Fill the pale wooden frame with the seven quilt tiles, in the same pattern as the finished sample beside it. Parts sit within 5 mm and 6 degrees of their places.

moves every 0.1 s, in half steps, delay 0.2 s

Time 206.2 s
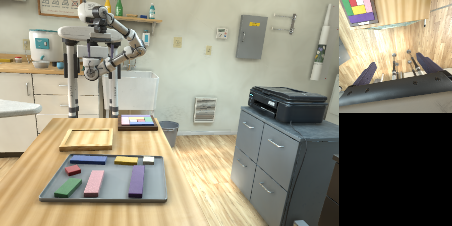C516 R409526591500600500405500470110e453512656

hold
B500501500
B502503500
B504505500
B506508500
B507511500
B509514499
B511517499
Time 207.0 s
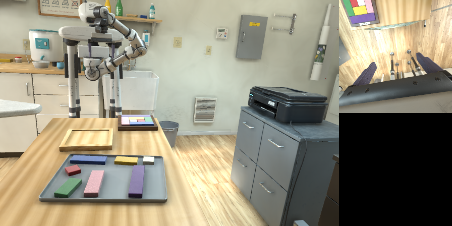C516 R411526590500600500405500470110e457512655

B513520500
B515522500
B517524500
B518527499
B520530499
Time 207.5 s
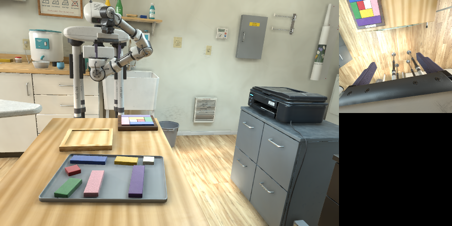C516 R421526587500600500404500470110e466512653

B521532499
B523533499
B524535499
B525537499
B526540499
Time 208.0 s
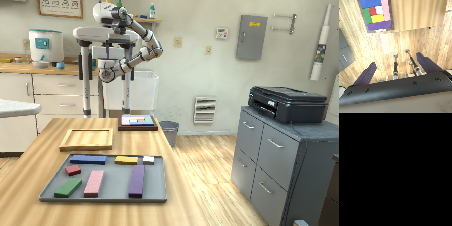C516 R438526582500600500404500471110e483512647

B527541499
B528543499
B529544500
B530545499
B531546499
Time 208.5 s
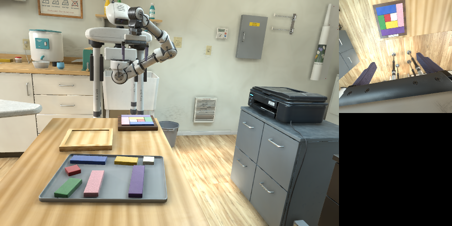C516 R461526575500600500404500471110e506512640

B532547499
B532548499
B532548499
B532548499
B533548499
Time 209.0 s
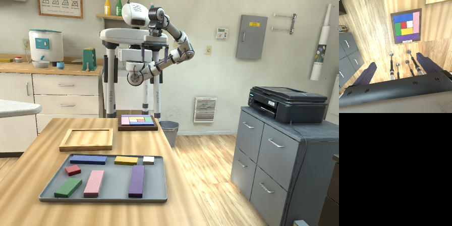C516 R491526565500600500404500471110e539512629

B533549499
B533549499
B532549499
B532548499
B532547499
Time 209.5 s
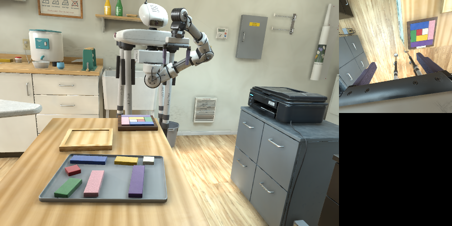C516 R516526557500600500404500472110e562512622

B531546499
B531545499
B530544499
B529543499
B528542499
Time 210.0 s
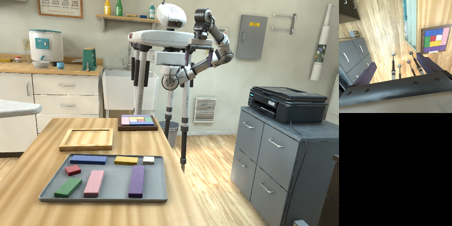C516 R546526547500600500404500472110e594512611

B527541499
B526539499
B524537499
B523534499
B522532499
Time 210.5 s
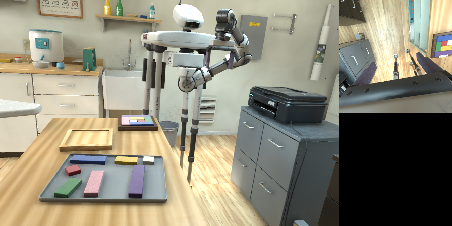C516 R567526540500600500404500472110e613512605

B521530499
B519529499
B517526500
B515523500
B514521500
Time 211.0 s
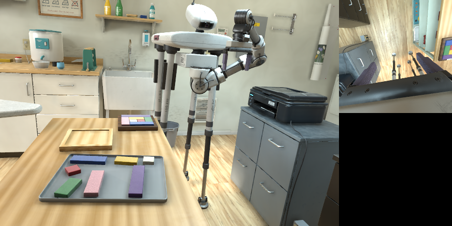C516 R587526534500600500404500473110e635512597

B512518499
B511516499
B509513500
B507510500
B504507500
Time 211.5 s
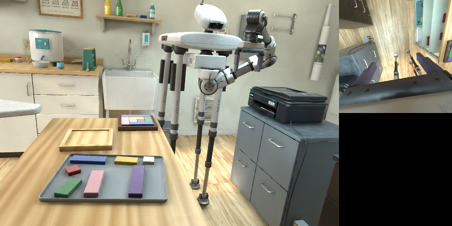C516 R597526530500600500404500473110e644512594

B502504500
B502502499
B506502495
B513505488
B521509479
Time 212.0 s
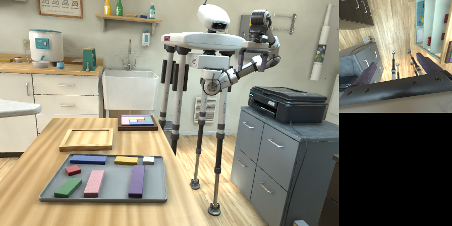C516 R601526529500600500404500473110e647512593

B530512471
B538515464
B545517457
B551520451
B556521446
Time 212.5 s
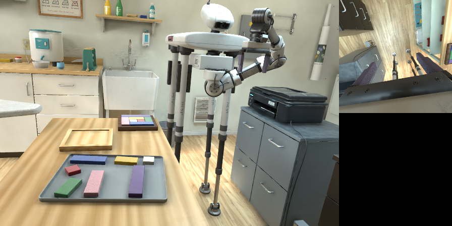C516 R597526513500600500402500482110e650512569

B561523441
B565524437
B569525435
B570525433
B571525432
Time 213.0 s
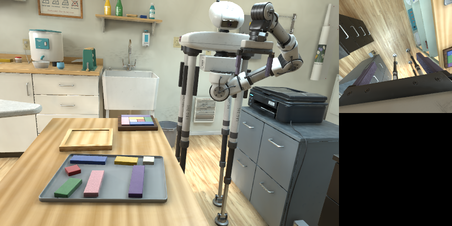C516 R585526480500600500400500502110e647511522

B570525433
B569524435
B566524437
B562523440
B557521444
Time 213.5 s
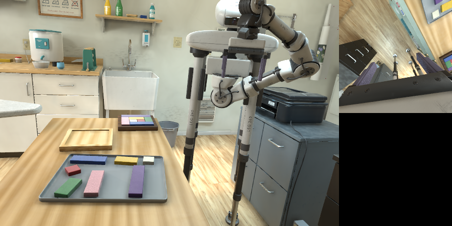C516 R564526448500600500403500524110e636511482

B552519449
B546517455
B539515462
B532513470
B524510478
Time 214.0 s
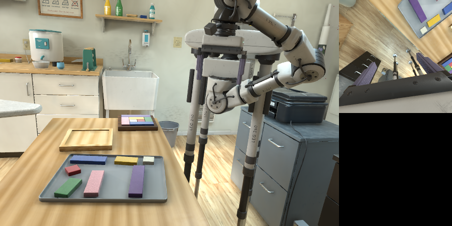C516 R540526425500600500409500542110e617511444

B515506486
B506503493
hold
hold
hold
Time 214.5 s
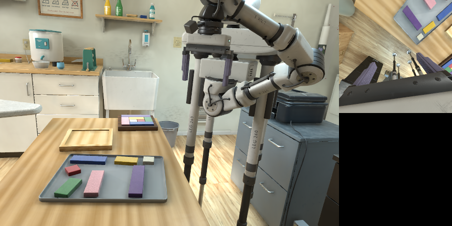C516 R530526417500600500413500549110e608511430

hold
hold
R490512498500496500460
R478528495500492500460
R464548494500488500460
R455560494500484500500
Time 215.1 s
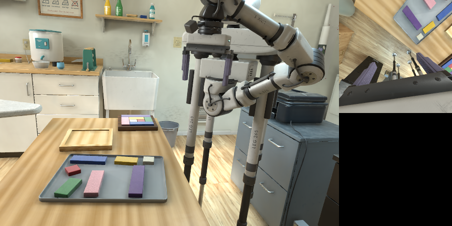C516 R530527417500600500412500548110e608512430

R443576491500480500500e476500484
R436586488499478502460e471504477
R433590489499476502465e460528455
R433590489499476502500e454536450
R433594489500476500500e451530456
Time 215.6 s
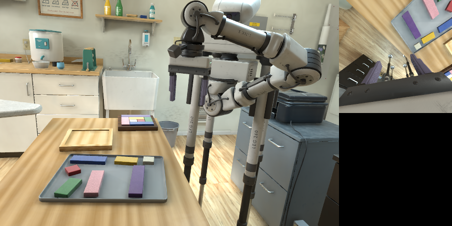C516 R516546415500600500405500532065e601514423

R435594490500476500500e448544452
R435592490499476502500e446550452
R435594490499478502500
R439594490499478502500
R443594491500480500500
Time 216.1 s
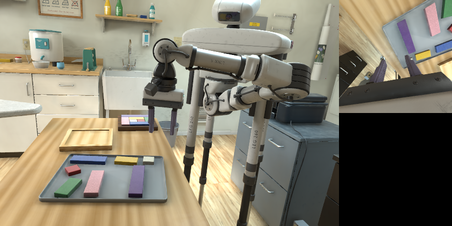C516 R499569412500600500401500511051e587524411

R454586492500482500500
R464572494499486502500
R478552495499492502500
R488534497
R496516500
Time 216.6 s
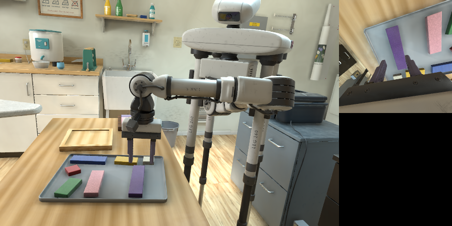C516 R487589410500600500400500496051e578530406

hold
R500500500
hold
R501504498
R501516498500498500500
R501530498
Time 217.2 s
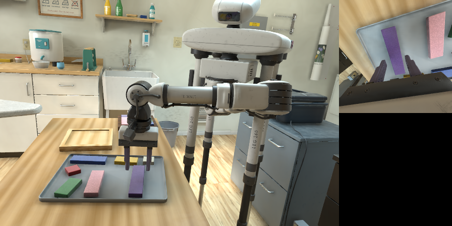C516 R486594410500600500400500495051e576532405

R501534498
R501530498
R501522498
R500514500
R500508500
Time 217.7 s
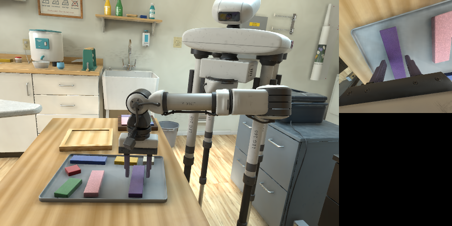C516 R486601409500600500400500494051e576536404

hold
hold
R500500500500500500479
hold
hold
hold
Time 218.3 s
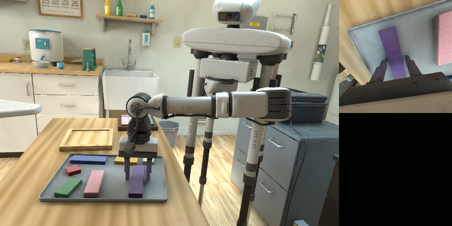C516 R486603409500600500400500494051e576536404

hold
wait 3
R499484502
R496468505
R488452519500498500500
R476448536
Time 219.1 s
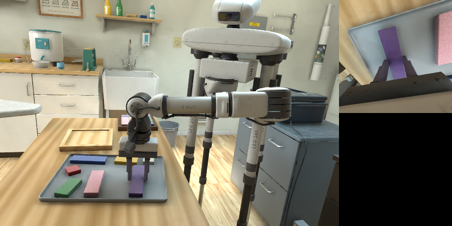C516 R486601409500600500400500494038e576535405

R463450558500496500500
R454456574500496500500
R448464584500496500500e434486498
R444474587500494500500e424504495
R443482589500494500500e418502499
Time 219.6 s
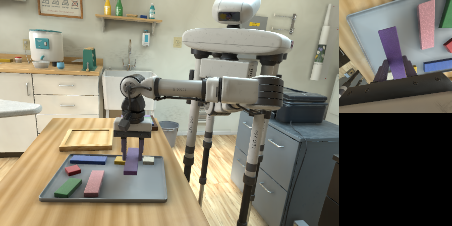C516 R478589422500600500400500492038e565528405

R443486589500494500500
R443490591
R441494590502496501500e410504514
R443498591502494501500e405520515
R443500589e406514522
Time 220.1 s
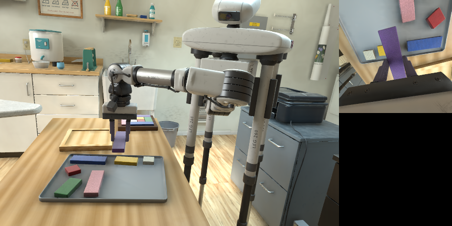C516 R465585443500600500401500487038e547527406

R443502589499496502500e409500531
R443508589499494502500
R443514589500494500500
R444520587500496500500
R453524576500496500500
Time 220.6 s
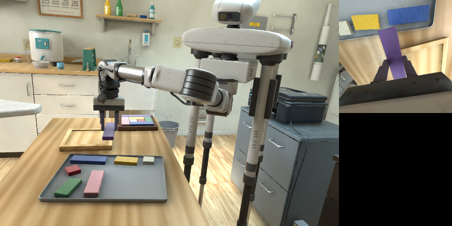C516 R449585468500600500402500482038e519528415

R465528559
R476526536
R488522519
R495514507
hold
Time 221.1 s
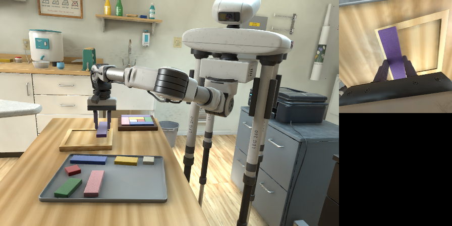C516 R439591483501600500402500480038e506530423

R500500500
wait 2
R504508500496498500500
R506518500490498498500
R504522500
R502520501496500498500
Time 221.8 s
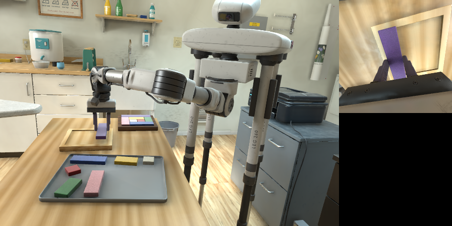C516 R439594484500600499402500479038e505531423

R500512504
R499506508
R500504506504500502500
R500506500507500503500
R504508500508500501500
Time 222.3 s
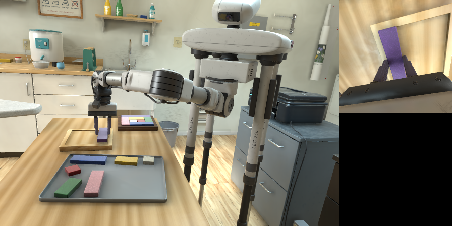C516 R439598485501600495402500479038e503532425

R506508500506500500500
hold
hold
hold
R501500498500500500510
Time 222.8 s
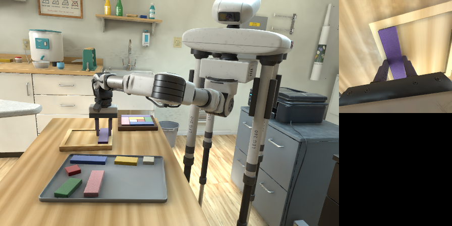C516 R440599485500600500402500479038e505534422

R501500498500500500508
hold
hold
R500492500
R500476500
R506458490500500500540
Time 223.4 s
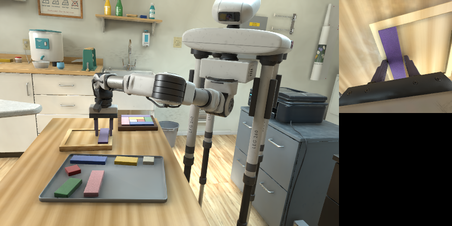C516 R440599485500600500402500479046e505534422

R516446476500502500540
R532444455500506500540
R547452435500510500540
R556466417500512500540
R561478411500514500500
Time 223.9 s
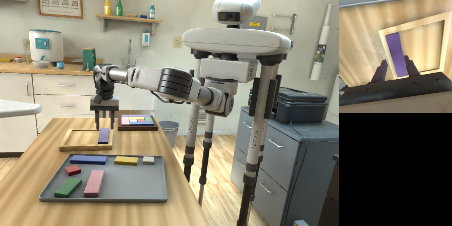C516 R445588479500600500402500482056e515528417

R561490411500514500500
R561502411498514499500
R561512411499514497500
R563520411501514498500
R557528420500512500500
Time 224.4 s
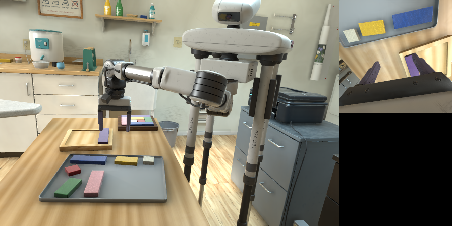C516 R460584456499600500400499494088e539531407

R545534434500508500500
R529536456498506499500
R517532475
R508522490
hold
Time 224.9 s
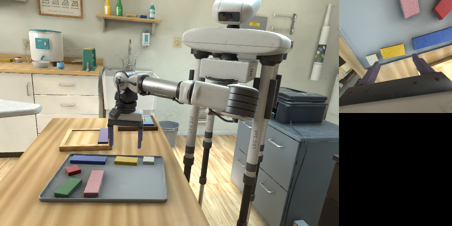C516 R472592439500600500400500502088e555537403

hold
hold
R501514498500500500503
R501530498
R500536500
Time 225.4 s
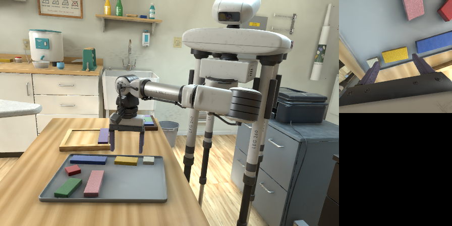C516 R472595438500600500400500502088e556538402

R500532500
R500522500
R500514500
R500506500
R500504500
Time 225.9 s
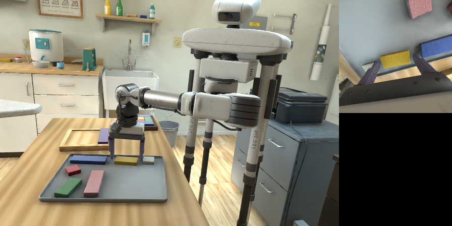C516 R472602438500600500400500502091e555541402

hold
hold
R500500500500500500479
hold
hold
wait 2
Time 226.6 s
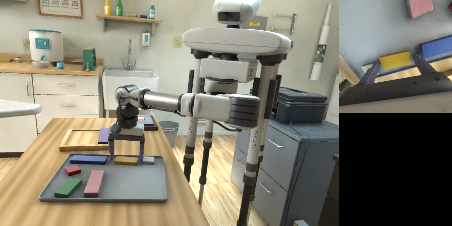C516 R472602438500600500400500502091e555542402

hold
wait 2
R499484502500502500500
R497466503500504500500
R486448514500512500500
R477444525501520498500
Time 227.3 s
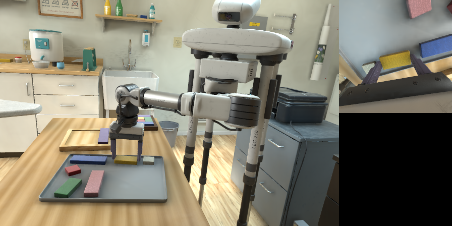C516 R472599439500600500400500504078e555540402

R466450536500530500500
R459460541500536500500
R456470544500540500500
R455478546500540500500
R457484547500540500500
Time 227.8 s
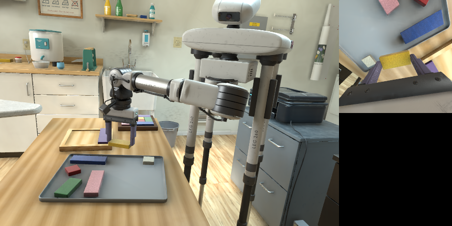C516 R465588446500600500403500526078e546536404

R457486545500538500500
R457490545500538500500
R456492544500540500500
R455496546500540500500
R457498547499540502500
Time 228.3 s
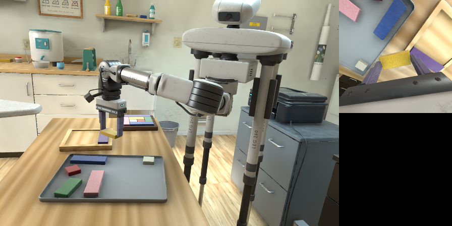C516 R452584459500600500421500561078e527535409

R457500545499538502500
R457502545500538500500
R457506545500538500500
R455510546502540501500
R456512544502540501500
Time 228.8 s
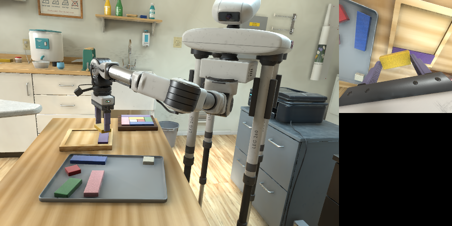C516 R442584470500600500443501582078e515536415

R457516545500538500500
R463522541499534502500
R469526533499528502500
R479528519500518500500
R488524512500510500500
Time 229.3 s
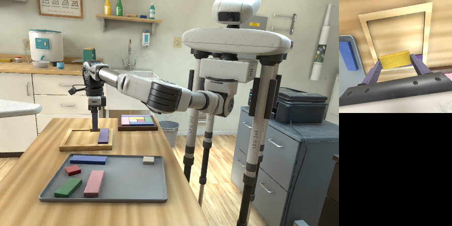C516 R432588481500600500473500596078e502540423

R496514505
hold
hold
hold
R500512500
R503524499
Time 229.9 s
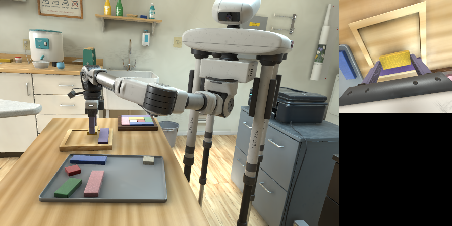C516 R430592483500600500479500598078e499542425

R503528499
R501524498
R500516500
R504512502
R506508502
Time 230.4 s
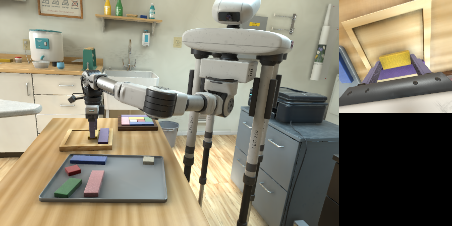C516 R430598483500600500479500598078e499545425

R504506500
R503504499
hold
hold
R500502500498502499510
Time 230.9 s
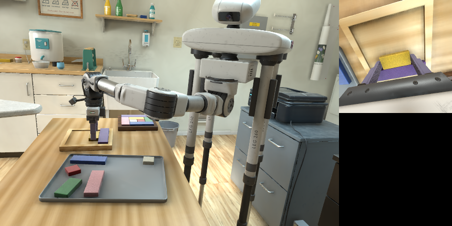C516 R431599483500600500479500598078e500546424

R500502500498502499508
hold
R500502500500500500500
R501492498
R502476496
R502458484500494500465
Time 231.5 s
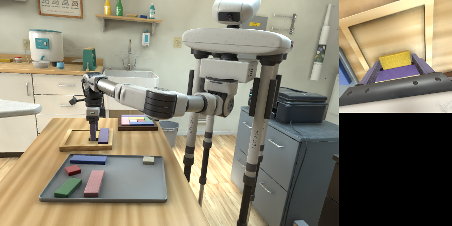C516 R431600483500600500480500598086e499546424

R503448462500484500500
R504450432500474500500
R507458410500468500500
R509468395500462500500
R510478392500460500500
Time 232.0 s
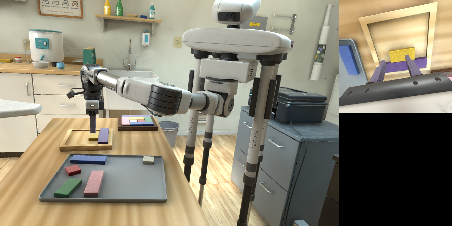C516 R432589473500600500467500595051e506540420

R510486394500460500500
R508490393500460500500
R508494393500460500500
R510498392498462499500
R510502392498462499500
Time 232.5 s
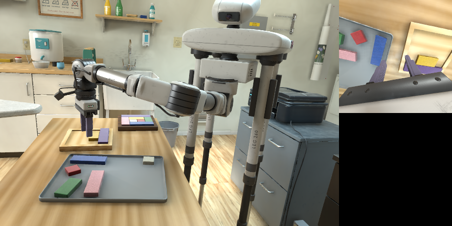C516 R434584446500600501437499577051e519538412

R510506394500460500500
R510508394500460500500
R510512394500460500500
R508514393498460499500
R509520391498460499500
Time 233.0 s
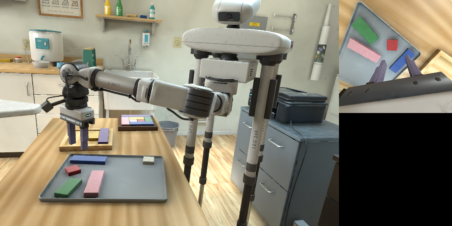C516 R437585418500600501414500551051e526539409

R509524400498464499500
R509530417500470500500
R506530440499478502500
R503526462499486502500
R501518483
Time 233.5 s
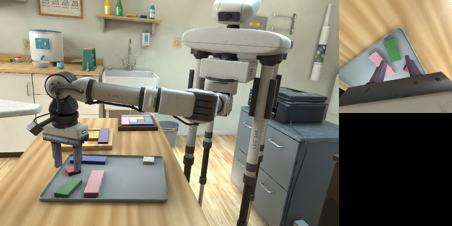C516 R439591394500600501402500522051e528543407

R500510496498498499500
hold
hold
hold
R500516500
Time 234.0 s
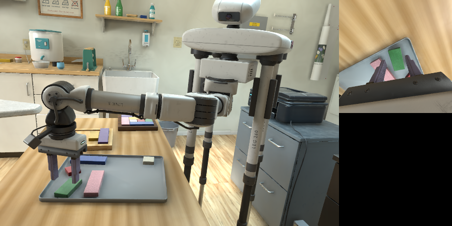C516 R439594390500600500402500517051e527544407

R498530499500498500500
R498536499
R499530502
R499522502
R500514500
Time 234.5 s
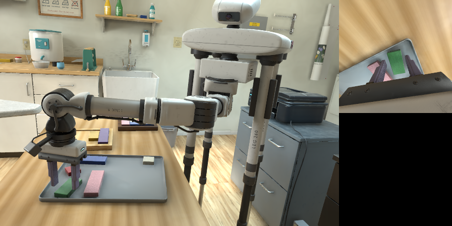C516 R439600390500600500401500517051e527546407

R500506500
hold
R500502500
R500502500500500500479
hold
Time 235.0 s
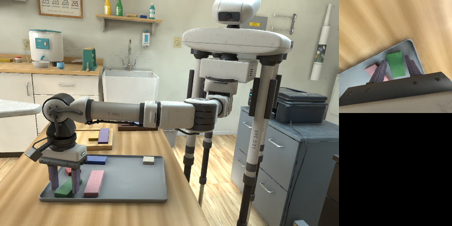C516 R439602391500600500401500517051e528548407

hold
hold
hold
hold
hold
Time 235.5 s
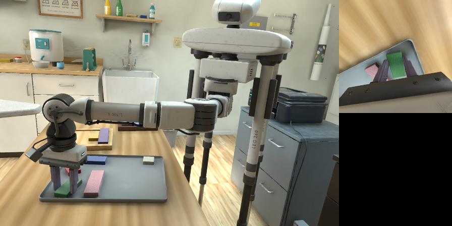C516 R439602391500600500401500517039e528548407

hold
R500482500
R500464506500502500500
R496448524500510500500
R492444544500520500500
R486448566500530500500
R484458580502536501500
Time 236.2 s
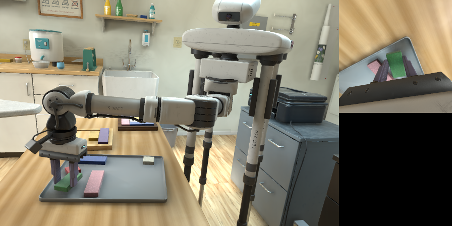C516 R438595394500600500402500521038e527543407

R484468586503540499500
R485476587501540498500
R484482586500540500500
R483486588500540500500
R484490586500540500500
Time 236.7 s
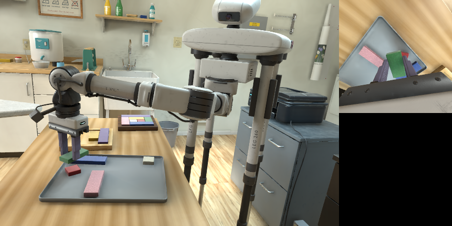C516 R435586412500600500413500548038e524539409

R484494586500538500500
R485498587502538501500
R485500587503540499500
R484504586501540498500
R484506586500540500500
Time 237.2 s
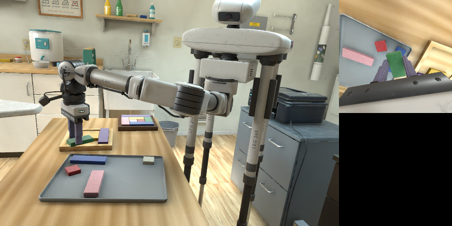C516 R430584436500600500437500578038e516538414

R484512586500540500500
R484516584502538501500
R486524576500534500500
R489528563500528500500
R494528541500518500500
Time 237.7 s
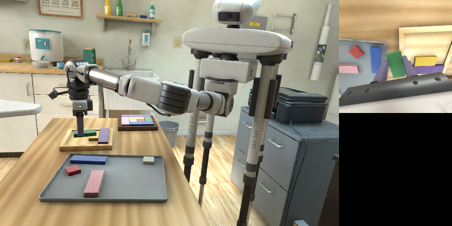C516 R427586456500600500465500594038e508540419

R497526523502510501500
R500516506
hold
hold
hold
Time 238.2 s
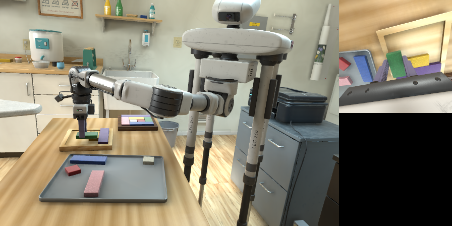C516 R425593466500600500479500598038e503543421

R496510498
R494520500
R496522500
R499514502
R502508505
R501506509
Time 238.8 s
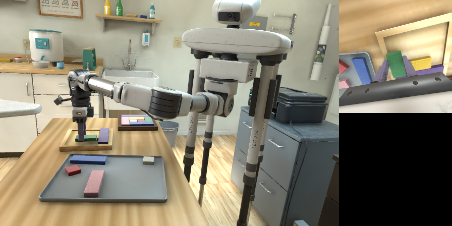C516 R424596466500600500479500598038e503545421

R501508507
R501510503
R503512497
R504512495
hold
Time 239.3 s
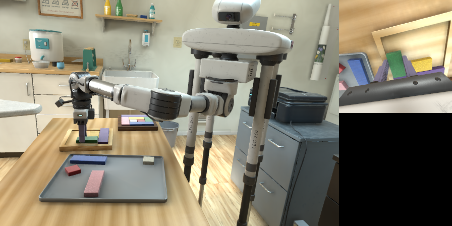C516 R424598467500600500479500598038e503545421

hold
hold
R500500500500500500510
R500500500500500500508
hold
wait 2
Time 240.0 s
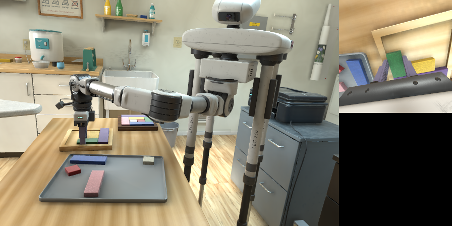C516 R425599466500600500479500598038e503546421

hold
R500498500
R501484498
R505466498500500500505
R523450492500502500500e517482490
R544444484500504500500
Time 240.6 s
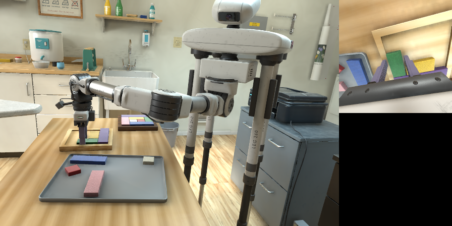C516 R425598466500600500479500598046e503546421

R570450473500506500500
R590460466500506500500
R602472462500508500500
R606482459501508498500
R608492460501508498500
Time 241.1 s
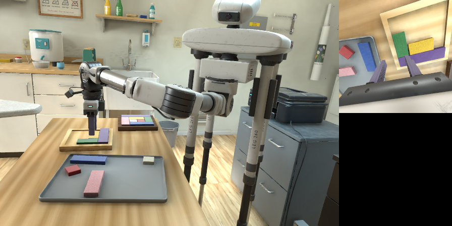C516 R438586461499600500483500598051e515541414

R608498460501508498500
R608504460500508500500
R606510459500508500500
R605516461501508498500
R602524462499508497500e620502492
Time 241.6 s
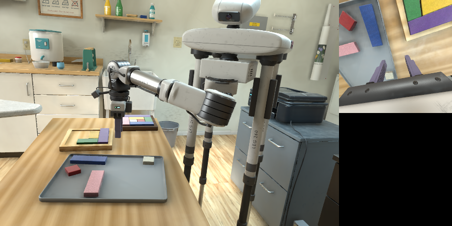C516 R468584450499600500490500600051e547543402

R589530468501508498500e612492501
R571532475501506498500e587506504
R543530485501504498500
R523526492
R508516497
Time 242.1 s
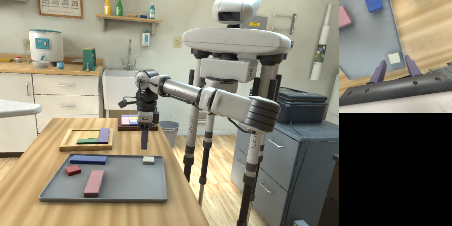C516 R489590443500600500496500600051e569544402

hold
hold
hold
R501516498
R501530498
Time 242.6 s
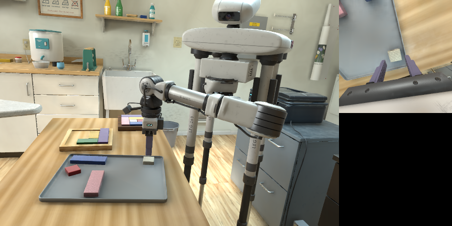C516 R492594441500600500497500600051e572547402

R501536498
R501532498
R500524500
R500514500
R500506500
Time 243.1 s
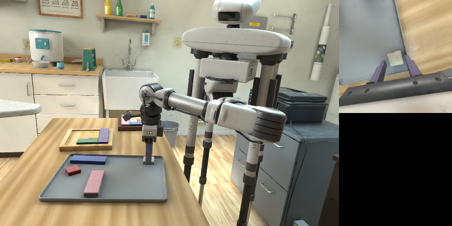C516 R492601441500600500497500600051e573550401

hold
hold
R500500500500500500479
hold
hold
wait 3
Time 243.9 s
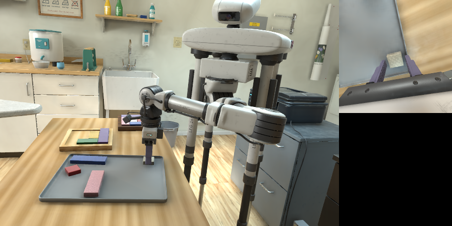C516 R492602441500600500497500600049e573551401

hold
hold
R499484502500500500490
R494466504
R478450512
R457446525500498500500
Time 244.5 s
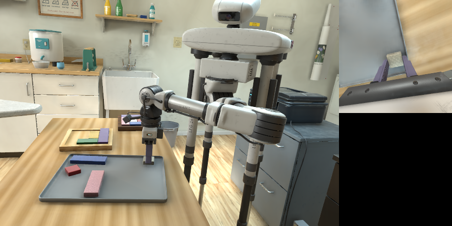C516 R492600441500600500497500600038e572549401

R434448540500496500500
R416456550500494500500
R407466557500492500500
R404474560500492500500
R403482561499494502500
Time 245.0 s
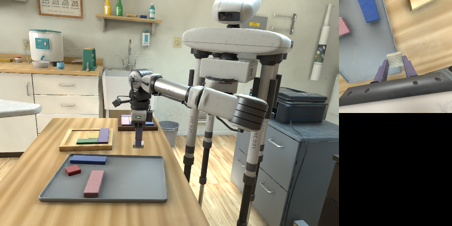C516 R480589449500600500495500600038e556541402

R401488561499494502500
R401494561499492502500
R401498561502492501500
R401502561502494501500
R401506561499494502500
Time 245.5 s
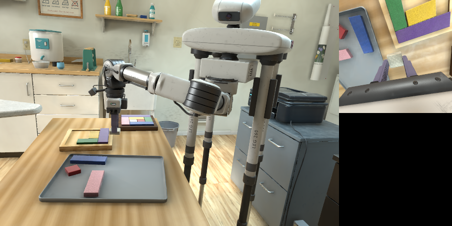C516 R454584464501600500488500599038e526535410

R401512561499494502500
R405518558499492502500
R416526550
R432530539499496502500
R458530524
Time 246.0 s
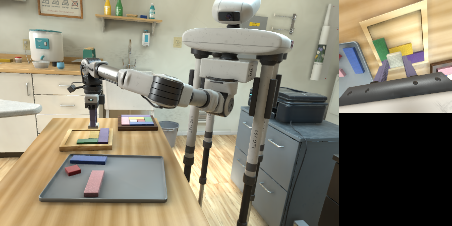C516 R427586481501600500481500598038e497536429

R478528510
hold
R498506499
R500500500500498500500
hold
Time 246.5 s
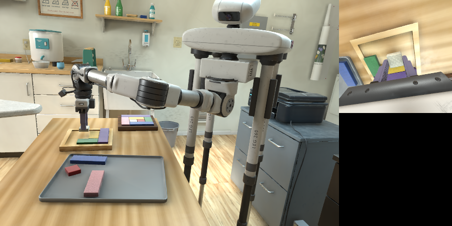C516 R419592486500600500480500598038e492539433

hold
R501512498
R501522498
R500526500
R500522500
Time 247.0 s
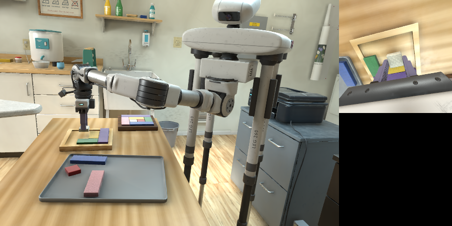C516 R419594486500600500479500598038e492540433

R502518501
R504514502
R504508502
R504506502
hold
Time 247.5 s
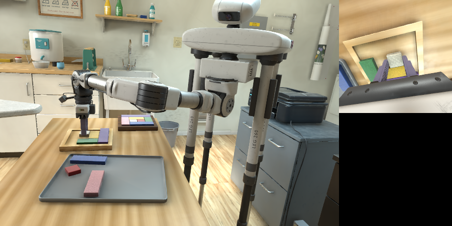C516 R420598486500600500479500598038e492542432

hold
R502502501500500500510
R502502501500500500508
hold
R500502500
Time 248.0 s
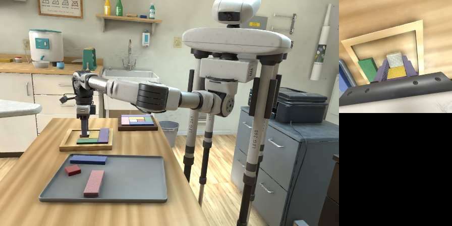C516 R420599486500600500479500598038e493542432

R501492498
R501476498500498500500
R505460487500492500503
R512450470500484500500
R521452450500474500500
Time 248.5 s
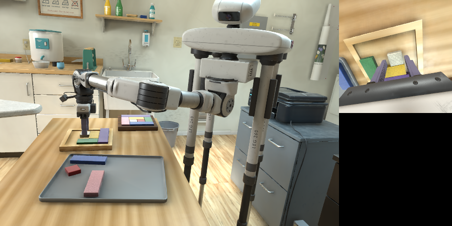C516 R421595485500600500477500597046e493540431

R528460438500466500500
R530470432500462500500
R531480431500460500500
R531486431500460500500
R531490431501460498500
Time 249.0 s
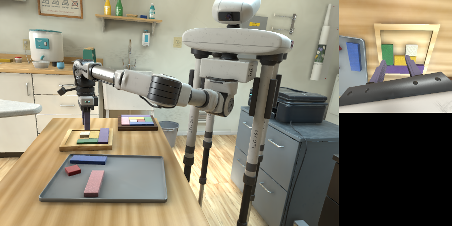C516 R427586472500600500453500588051e502535425

R531492431501462498500
R533494431500462500500
R533498431500460500500
R531500431500460500500
R531502431500460500500
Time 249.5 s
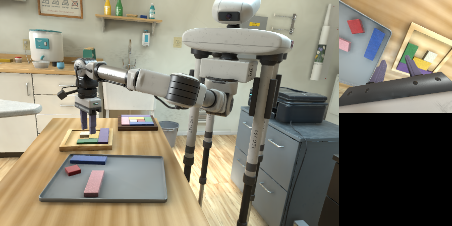C516 R435584454500600500426500567051e515533416

R531504431500462500500
R531506431500462500500
R531508431498462499500
R532510429498460499500
R531510431500460500500e544494488
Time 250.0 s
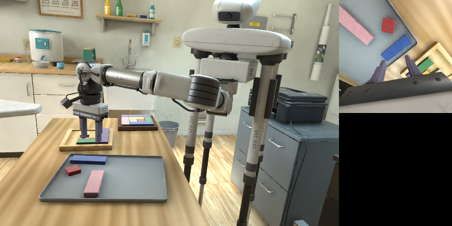C516 R443585436499600500407499537051e528532410

R531514431500460500500
R533518431500462500500
R531522435500464500500
R526526444500468500500
R518526458500476500500
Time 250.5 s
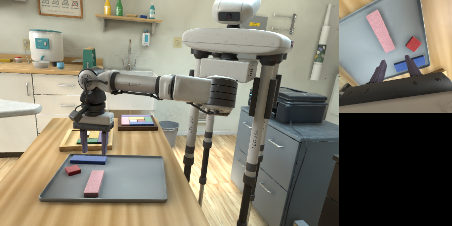C516 R451588419500600500400500503051e540532406

R511526474500486500500
R505520489500494500500
R503510497
hold
hold
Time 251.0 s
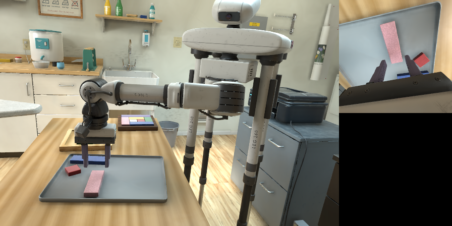C516 R454594411500600500401500488051e545535404

hold
R497514501
R497530501
R497536501
R499530502
R499522502
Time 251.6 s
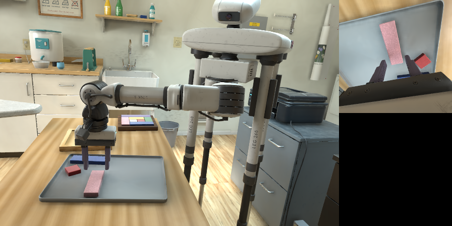C516 R454597411500600500401500488051e545536404

R500514500
R500506500
R500502500
hold
R500502500500500500479
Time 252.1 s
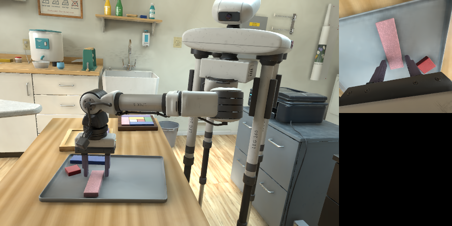C516 R454602411500600500401500488051e544538404

hold
R500500500
hold
hold
hold
hold
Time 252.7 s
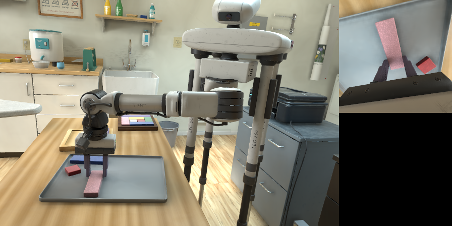C516 R454602411500600500401500488038e544538404

hold
R499484502
R498466506500496500500
R489450521500488500500
R479448539500478500500
R468454556500468500500
R462462566500462500500
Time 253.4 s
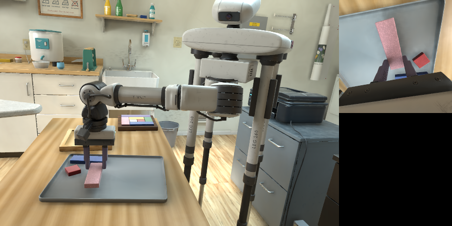C516 R452594415500600500402500480038e542534405

R460472570500460500500
R462476571500460500500
R462482571500460500500
R462486571500460500500e447504519
R462490571500460500500e445512518
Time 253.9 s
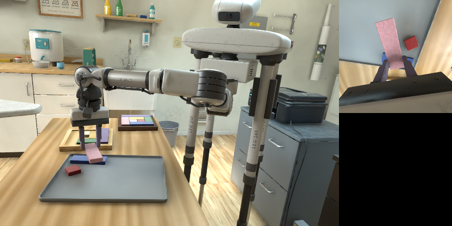C516 R442586433500600500415500448038e530527411

R462492571502460501500
R462490571500460500500
R462494571500460500500
R460496570500460500500e447496534
R460498570499460502500e444514531
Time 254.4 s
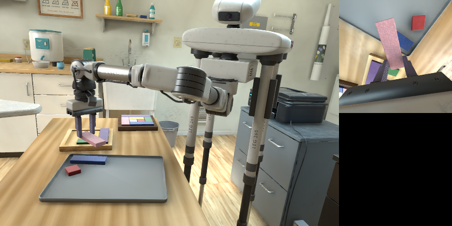C516 R432584451500600500438500421038e516527417

R462500571499460502500e446516532
R462502571500458500500
R462502571500458500500
R462504571500460500500
R462506571499460502500
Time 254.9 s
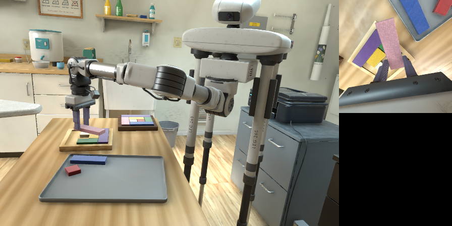C516 R423584467500600500467500406038e505529424

R462508571501460503500
R462512571502460501500
R461516568500462500500
R467522560500466500500
R473524549499472502500
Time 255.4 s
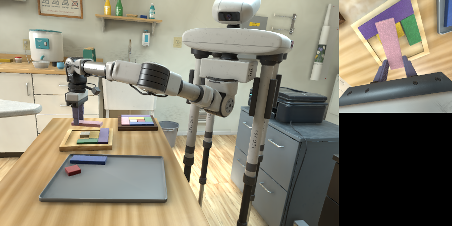C516 R413587487500600500505500400038e490529440

R482526532499480502500
R490522520500488500500
R494514508
R498506504
hold
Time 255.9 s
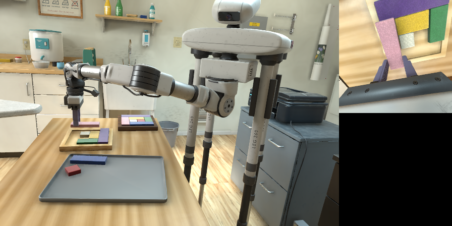C516 R408592495500600500521500402038e485532447

hold
R501508498
R501518498
R501522498
R502516501
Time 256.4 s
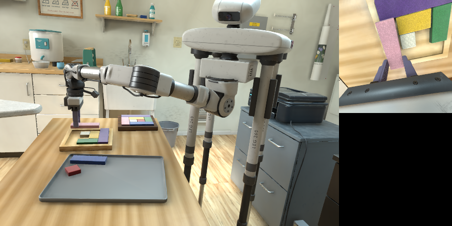C516 R408594495500600500521500402038e485533446

R506508496
R508506490
R506506492
R503510497
R502514501
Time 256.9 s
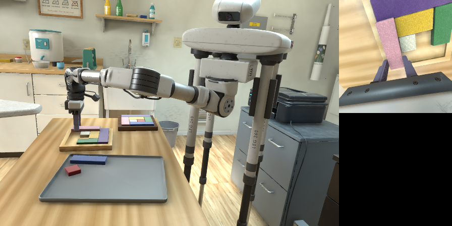C516 R409597494500600500521500402038e485533445

R500516504
R500510504
hold
R502502501500500500500
hold
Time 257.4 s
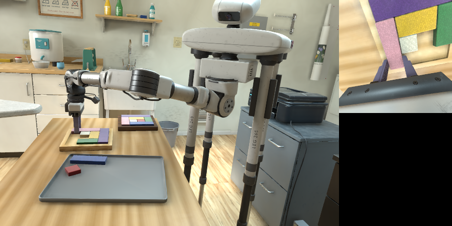C516 R409599494500600500521500402038e485535445

R502502501500500500510
R502502501500500500508
hold
R500500500
R498496499
R498484499
R502470496500500500505
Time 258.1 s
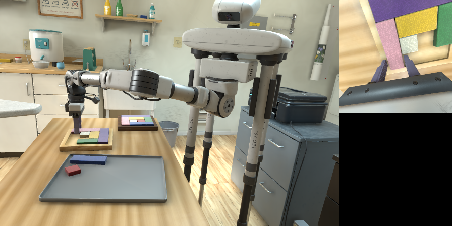C516 R409599494500600500520500402046e485535445

R510454482
R519446465500502500500
R531448441500506500500
R541458422500508500500
R548470412500508500500
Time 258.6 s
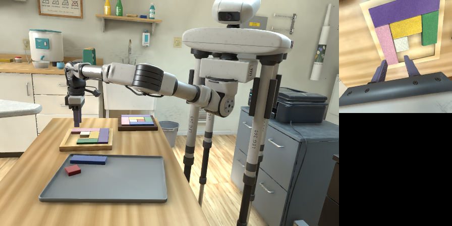C516 R412589489500600500519500402048e488530443

R549482408501506498500e563502433
R549492408501506498500e561520432
R550500406500508500500e564520435
R550504406500508500500
R549510408500508500500
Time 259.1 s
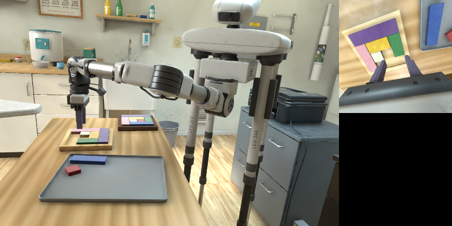C516 R425584464500600500512500401051e506529423

R549518408501508498500
R548526412501508498500
R540530424
R533532442498504499500
R519530465
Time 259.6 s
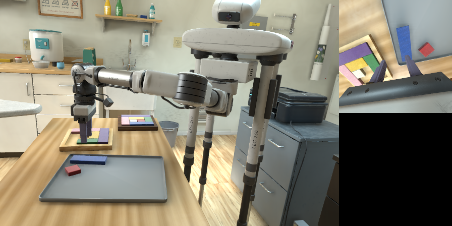C516 R436588443500600500506501400051e520531414

R510526482500502500500
R503516493
hold
R500500500
hold
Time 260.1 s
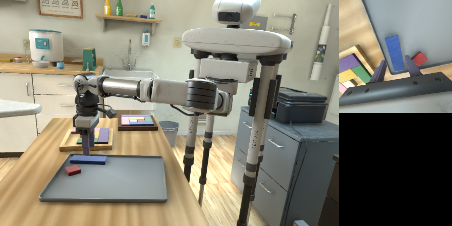C516 R440594436500600500504500400051e527535410

R500502500
R500514500
R501528498
R500536500
R500532500
R500522500
R500514500
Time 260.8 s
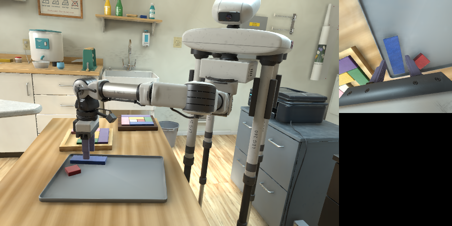C516 R440599436500600500505500400051e526537409

hold
R500502500
R500500500
R500500500500502500479
hold
R500500500500500500500
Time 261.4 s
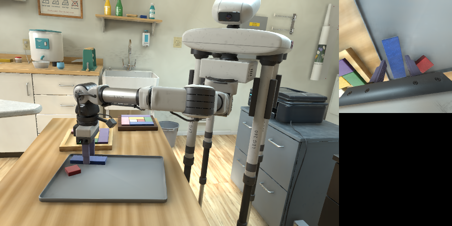C516 R440602436500600500504500400051e526539409

hold
hold
hold
hold
hold
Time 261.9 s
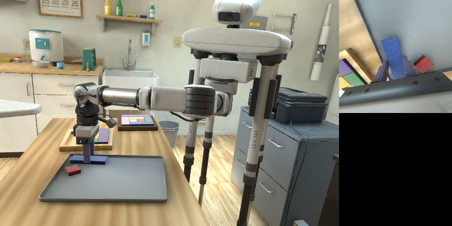C516 R440602436500600500504500400038e526539409

R500500500500500500490
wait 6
R500484500
R498468504500502500500
R492452510500512500500
R486446518500522500500
R478450528500530500500
R475460533500534500500
R472470536500536500500
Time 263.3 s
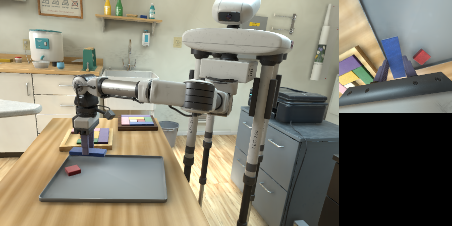C516 R439594438500600500496500400038e525535410

R473476534500536500500
R473482534500538500500
R473486534500538500500
R475490535500538500500
R475492535500536500500
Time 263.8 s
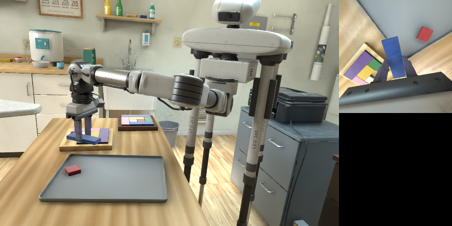C516 R431586448500600500462500408038e515533416

R473494534500536500500
R473496534500536500500
R475498535499538502500
R475500535499538502500
R473502534500538500500
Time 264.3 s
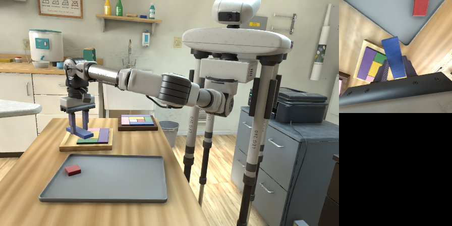C516 R425584457500600500434500425038e507534421

R473504534500536500500
R473506534500536500500
R473508534500538500500
R474512537500538500500
R475518535500536500500
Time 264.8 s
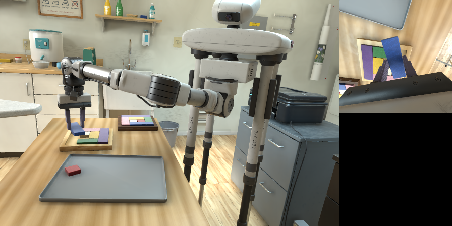C516 R418585465500600500413500451038e498536428

R477522529500532500500
R481524525500526500500
R487526516499518502500
R494524510499510502500
R497514503
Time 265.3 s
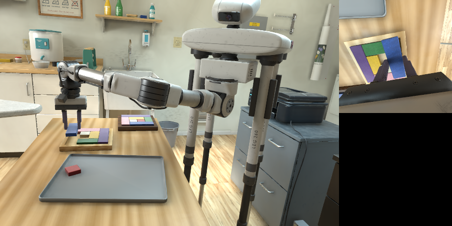C516 R412589472500600500403500475038e493539432

hold
R500500500
hold
R500502500
R501510498
R503518499
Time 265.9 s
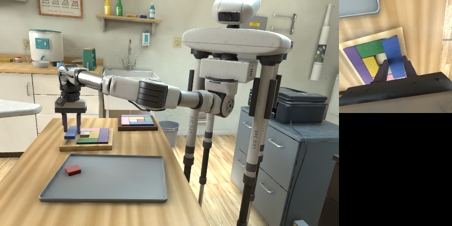C516 R411592474500600500402499480038e492541433

R503518499
R502514501
R502508505
R503506508
R503506508
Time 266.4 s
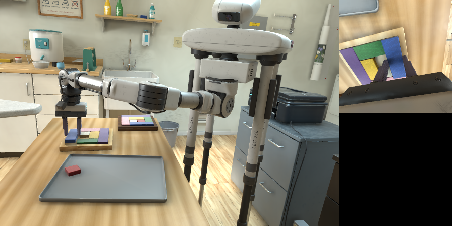C516 R412596474500600500402500479038e492543432

R501510503
R497514501
R496514500
R496508498
R498504499
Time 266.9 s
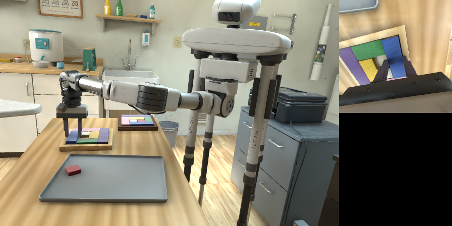C516 R412598474500600500402500480038e492543432

hold
hold
R500500500500500500510
R500500500500500500508
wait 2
R500498500
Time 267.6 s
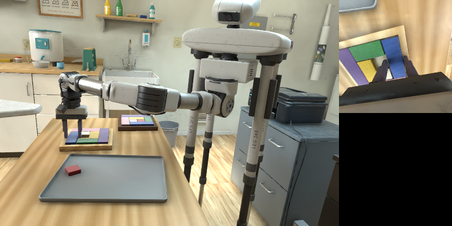C516 R412599474500600500402500480048e492544432

R500484500
R502466494500498500505
R507450477500494500500
R516442457500490500500
R525446430500484500500
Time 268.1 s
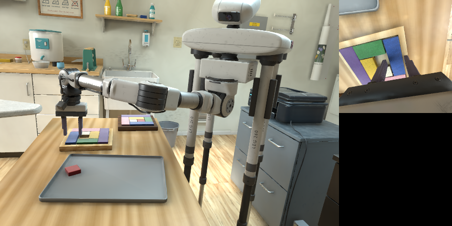C516 R412595474500600500402500479046e492542432

R534458408501478498500
R539474395501476498500
R541486391500474500500
R542496390500474500500
R542504390500474500500
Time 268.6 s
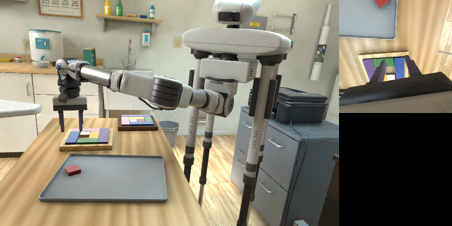C516 R421584450500600500408500460051e506536421

R543516392500476500500
R541524396498476499500
R533532410498480499500
R525536430500484500500
R515534459500490500500
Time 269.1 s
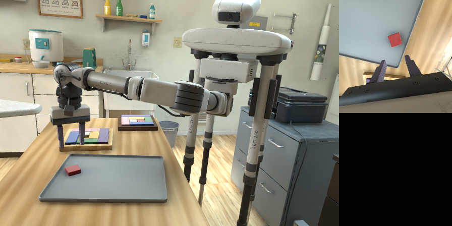C516 R431588423500600500419500442051e520538412

R509526478500494500500
R503516493
hold
hold
hold
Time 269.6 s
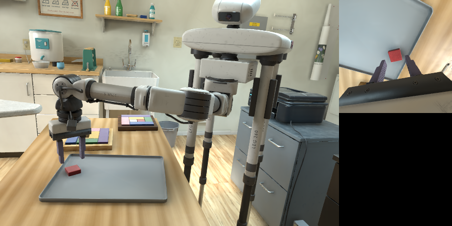C516 R433594417500600500422500438051e523541409

R499514502
R498530504
R499538502
R499530502
R500522500
R500514500
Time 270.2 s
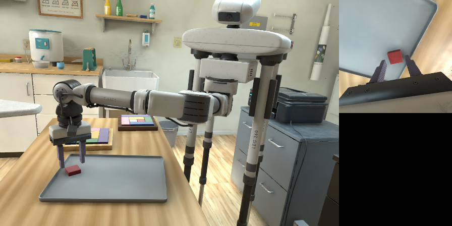C516 R433599418500600500422500438051e523544409

R500508500
hold
hold
R500500500500500500479
hold
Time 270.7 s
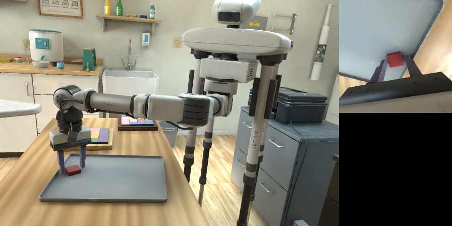C516 R433602418500600500422500438051e523545409

hold
hold
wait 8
R501484503
R500466506500502500500
R496446520500506500500
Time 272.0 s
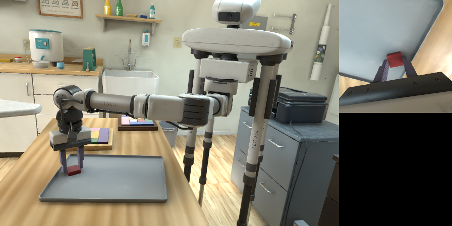C516 R433602418500600500422500438038e523545409

R492440540500510500500
R486440570500516500500e473476517
R481448592500520500500
R478462606500524500500
R478474610500526500500
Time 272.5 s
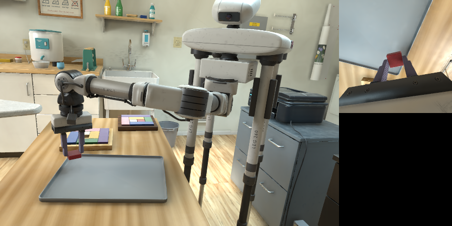C516 R431588428500600500416500445038e519538412

R478488614501526498500
R478496614501526498500
R478506614500526500500
R479516608500524500500
R481526594500522500500
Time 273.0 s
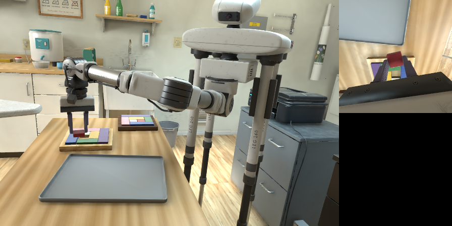C516 R425584457500600500406500465038e506536421

R485534574502518501500
R492532544502510501500
R497528523502504501500
R500516506
hold
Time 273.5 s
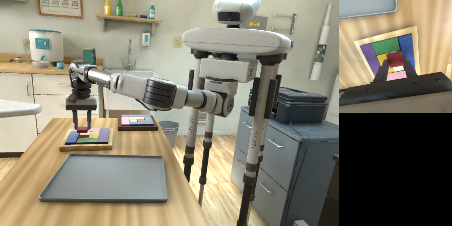C516 R422591476500600500402500479038e498539427

hold
hold
R500508500492500488500
R500514500485500479500
R499516502488500482500
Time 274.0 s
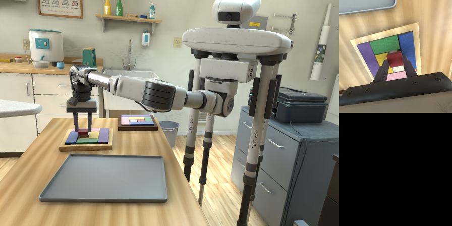C516 R422592476502600499402502480038e497540428

R500510500
R497506501
R493504506
R495506507503500508500
R499508502507500514500
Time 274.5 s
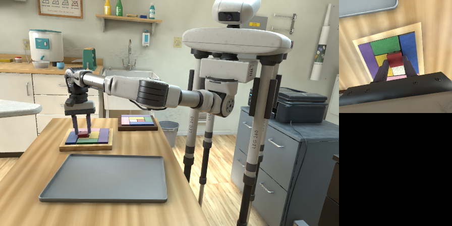C516 R421595476510599494403509479038e492540433

R503512499511500515500
R503516497510500513500
R503512499
hold
hold
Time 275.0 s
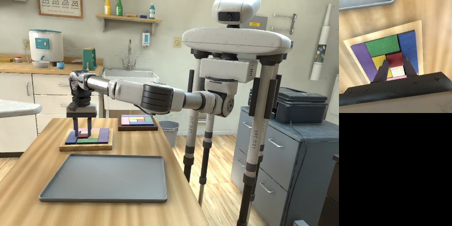C516 R421598477500600500402500479038e497542427

hold
R500500500500500500510
R500500500500500500508
hold
hold
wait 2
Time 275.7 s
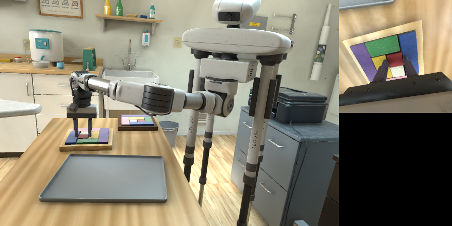C516 R421598477500600500402500479047e497542427

R500498500
R500484500
R502466501500500500534
R506444502
R510428502
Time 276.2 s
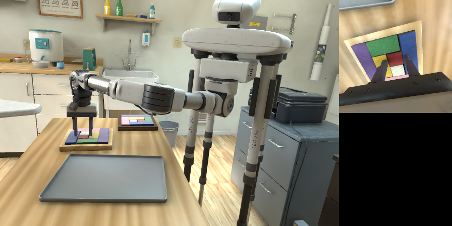C516 R421595477500600500402500480046e497541427

R520410504
R530402506
R534410508
R532428507
R526450506
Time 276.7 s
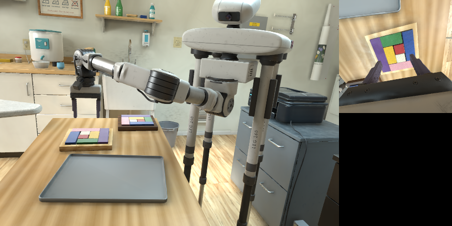C516 R426575478500600500402500479080e500532428

R518468503
R508486501
R502496501
hold
hold
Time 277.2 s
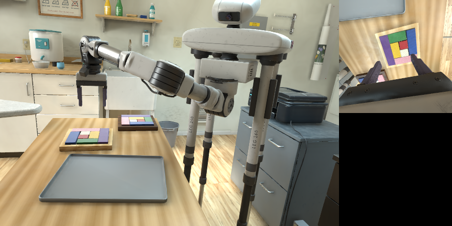C516 R431566479500600500402500480080e503526427

hold
hold
hold
hold
hold
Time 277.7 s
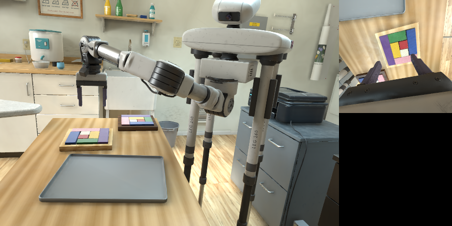C516 R431566479500600500402500480080e503526427

hold
hold
hold
hold
hold
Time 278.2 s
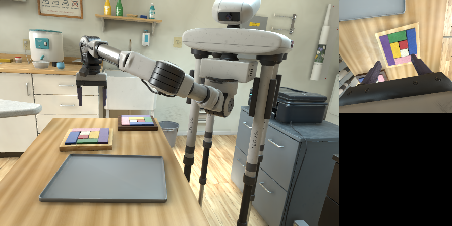C516 R431566479500600500402500480080e503526427

done
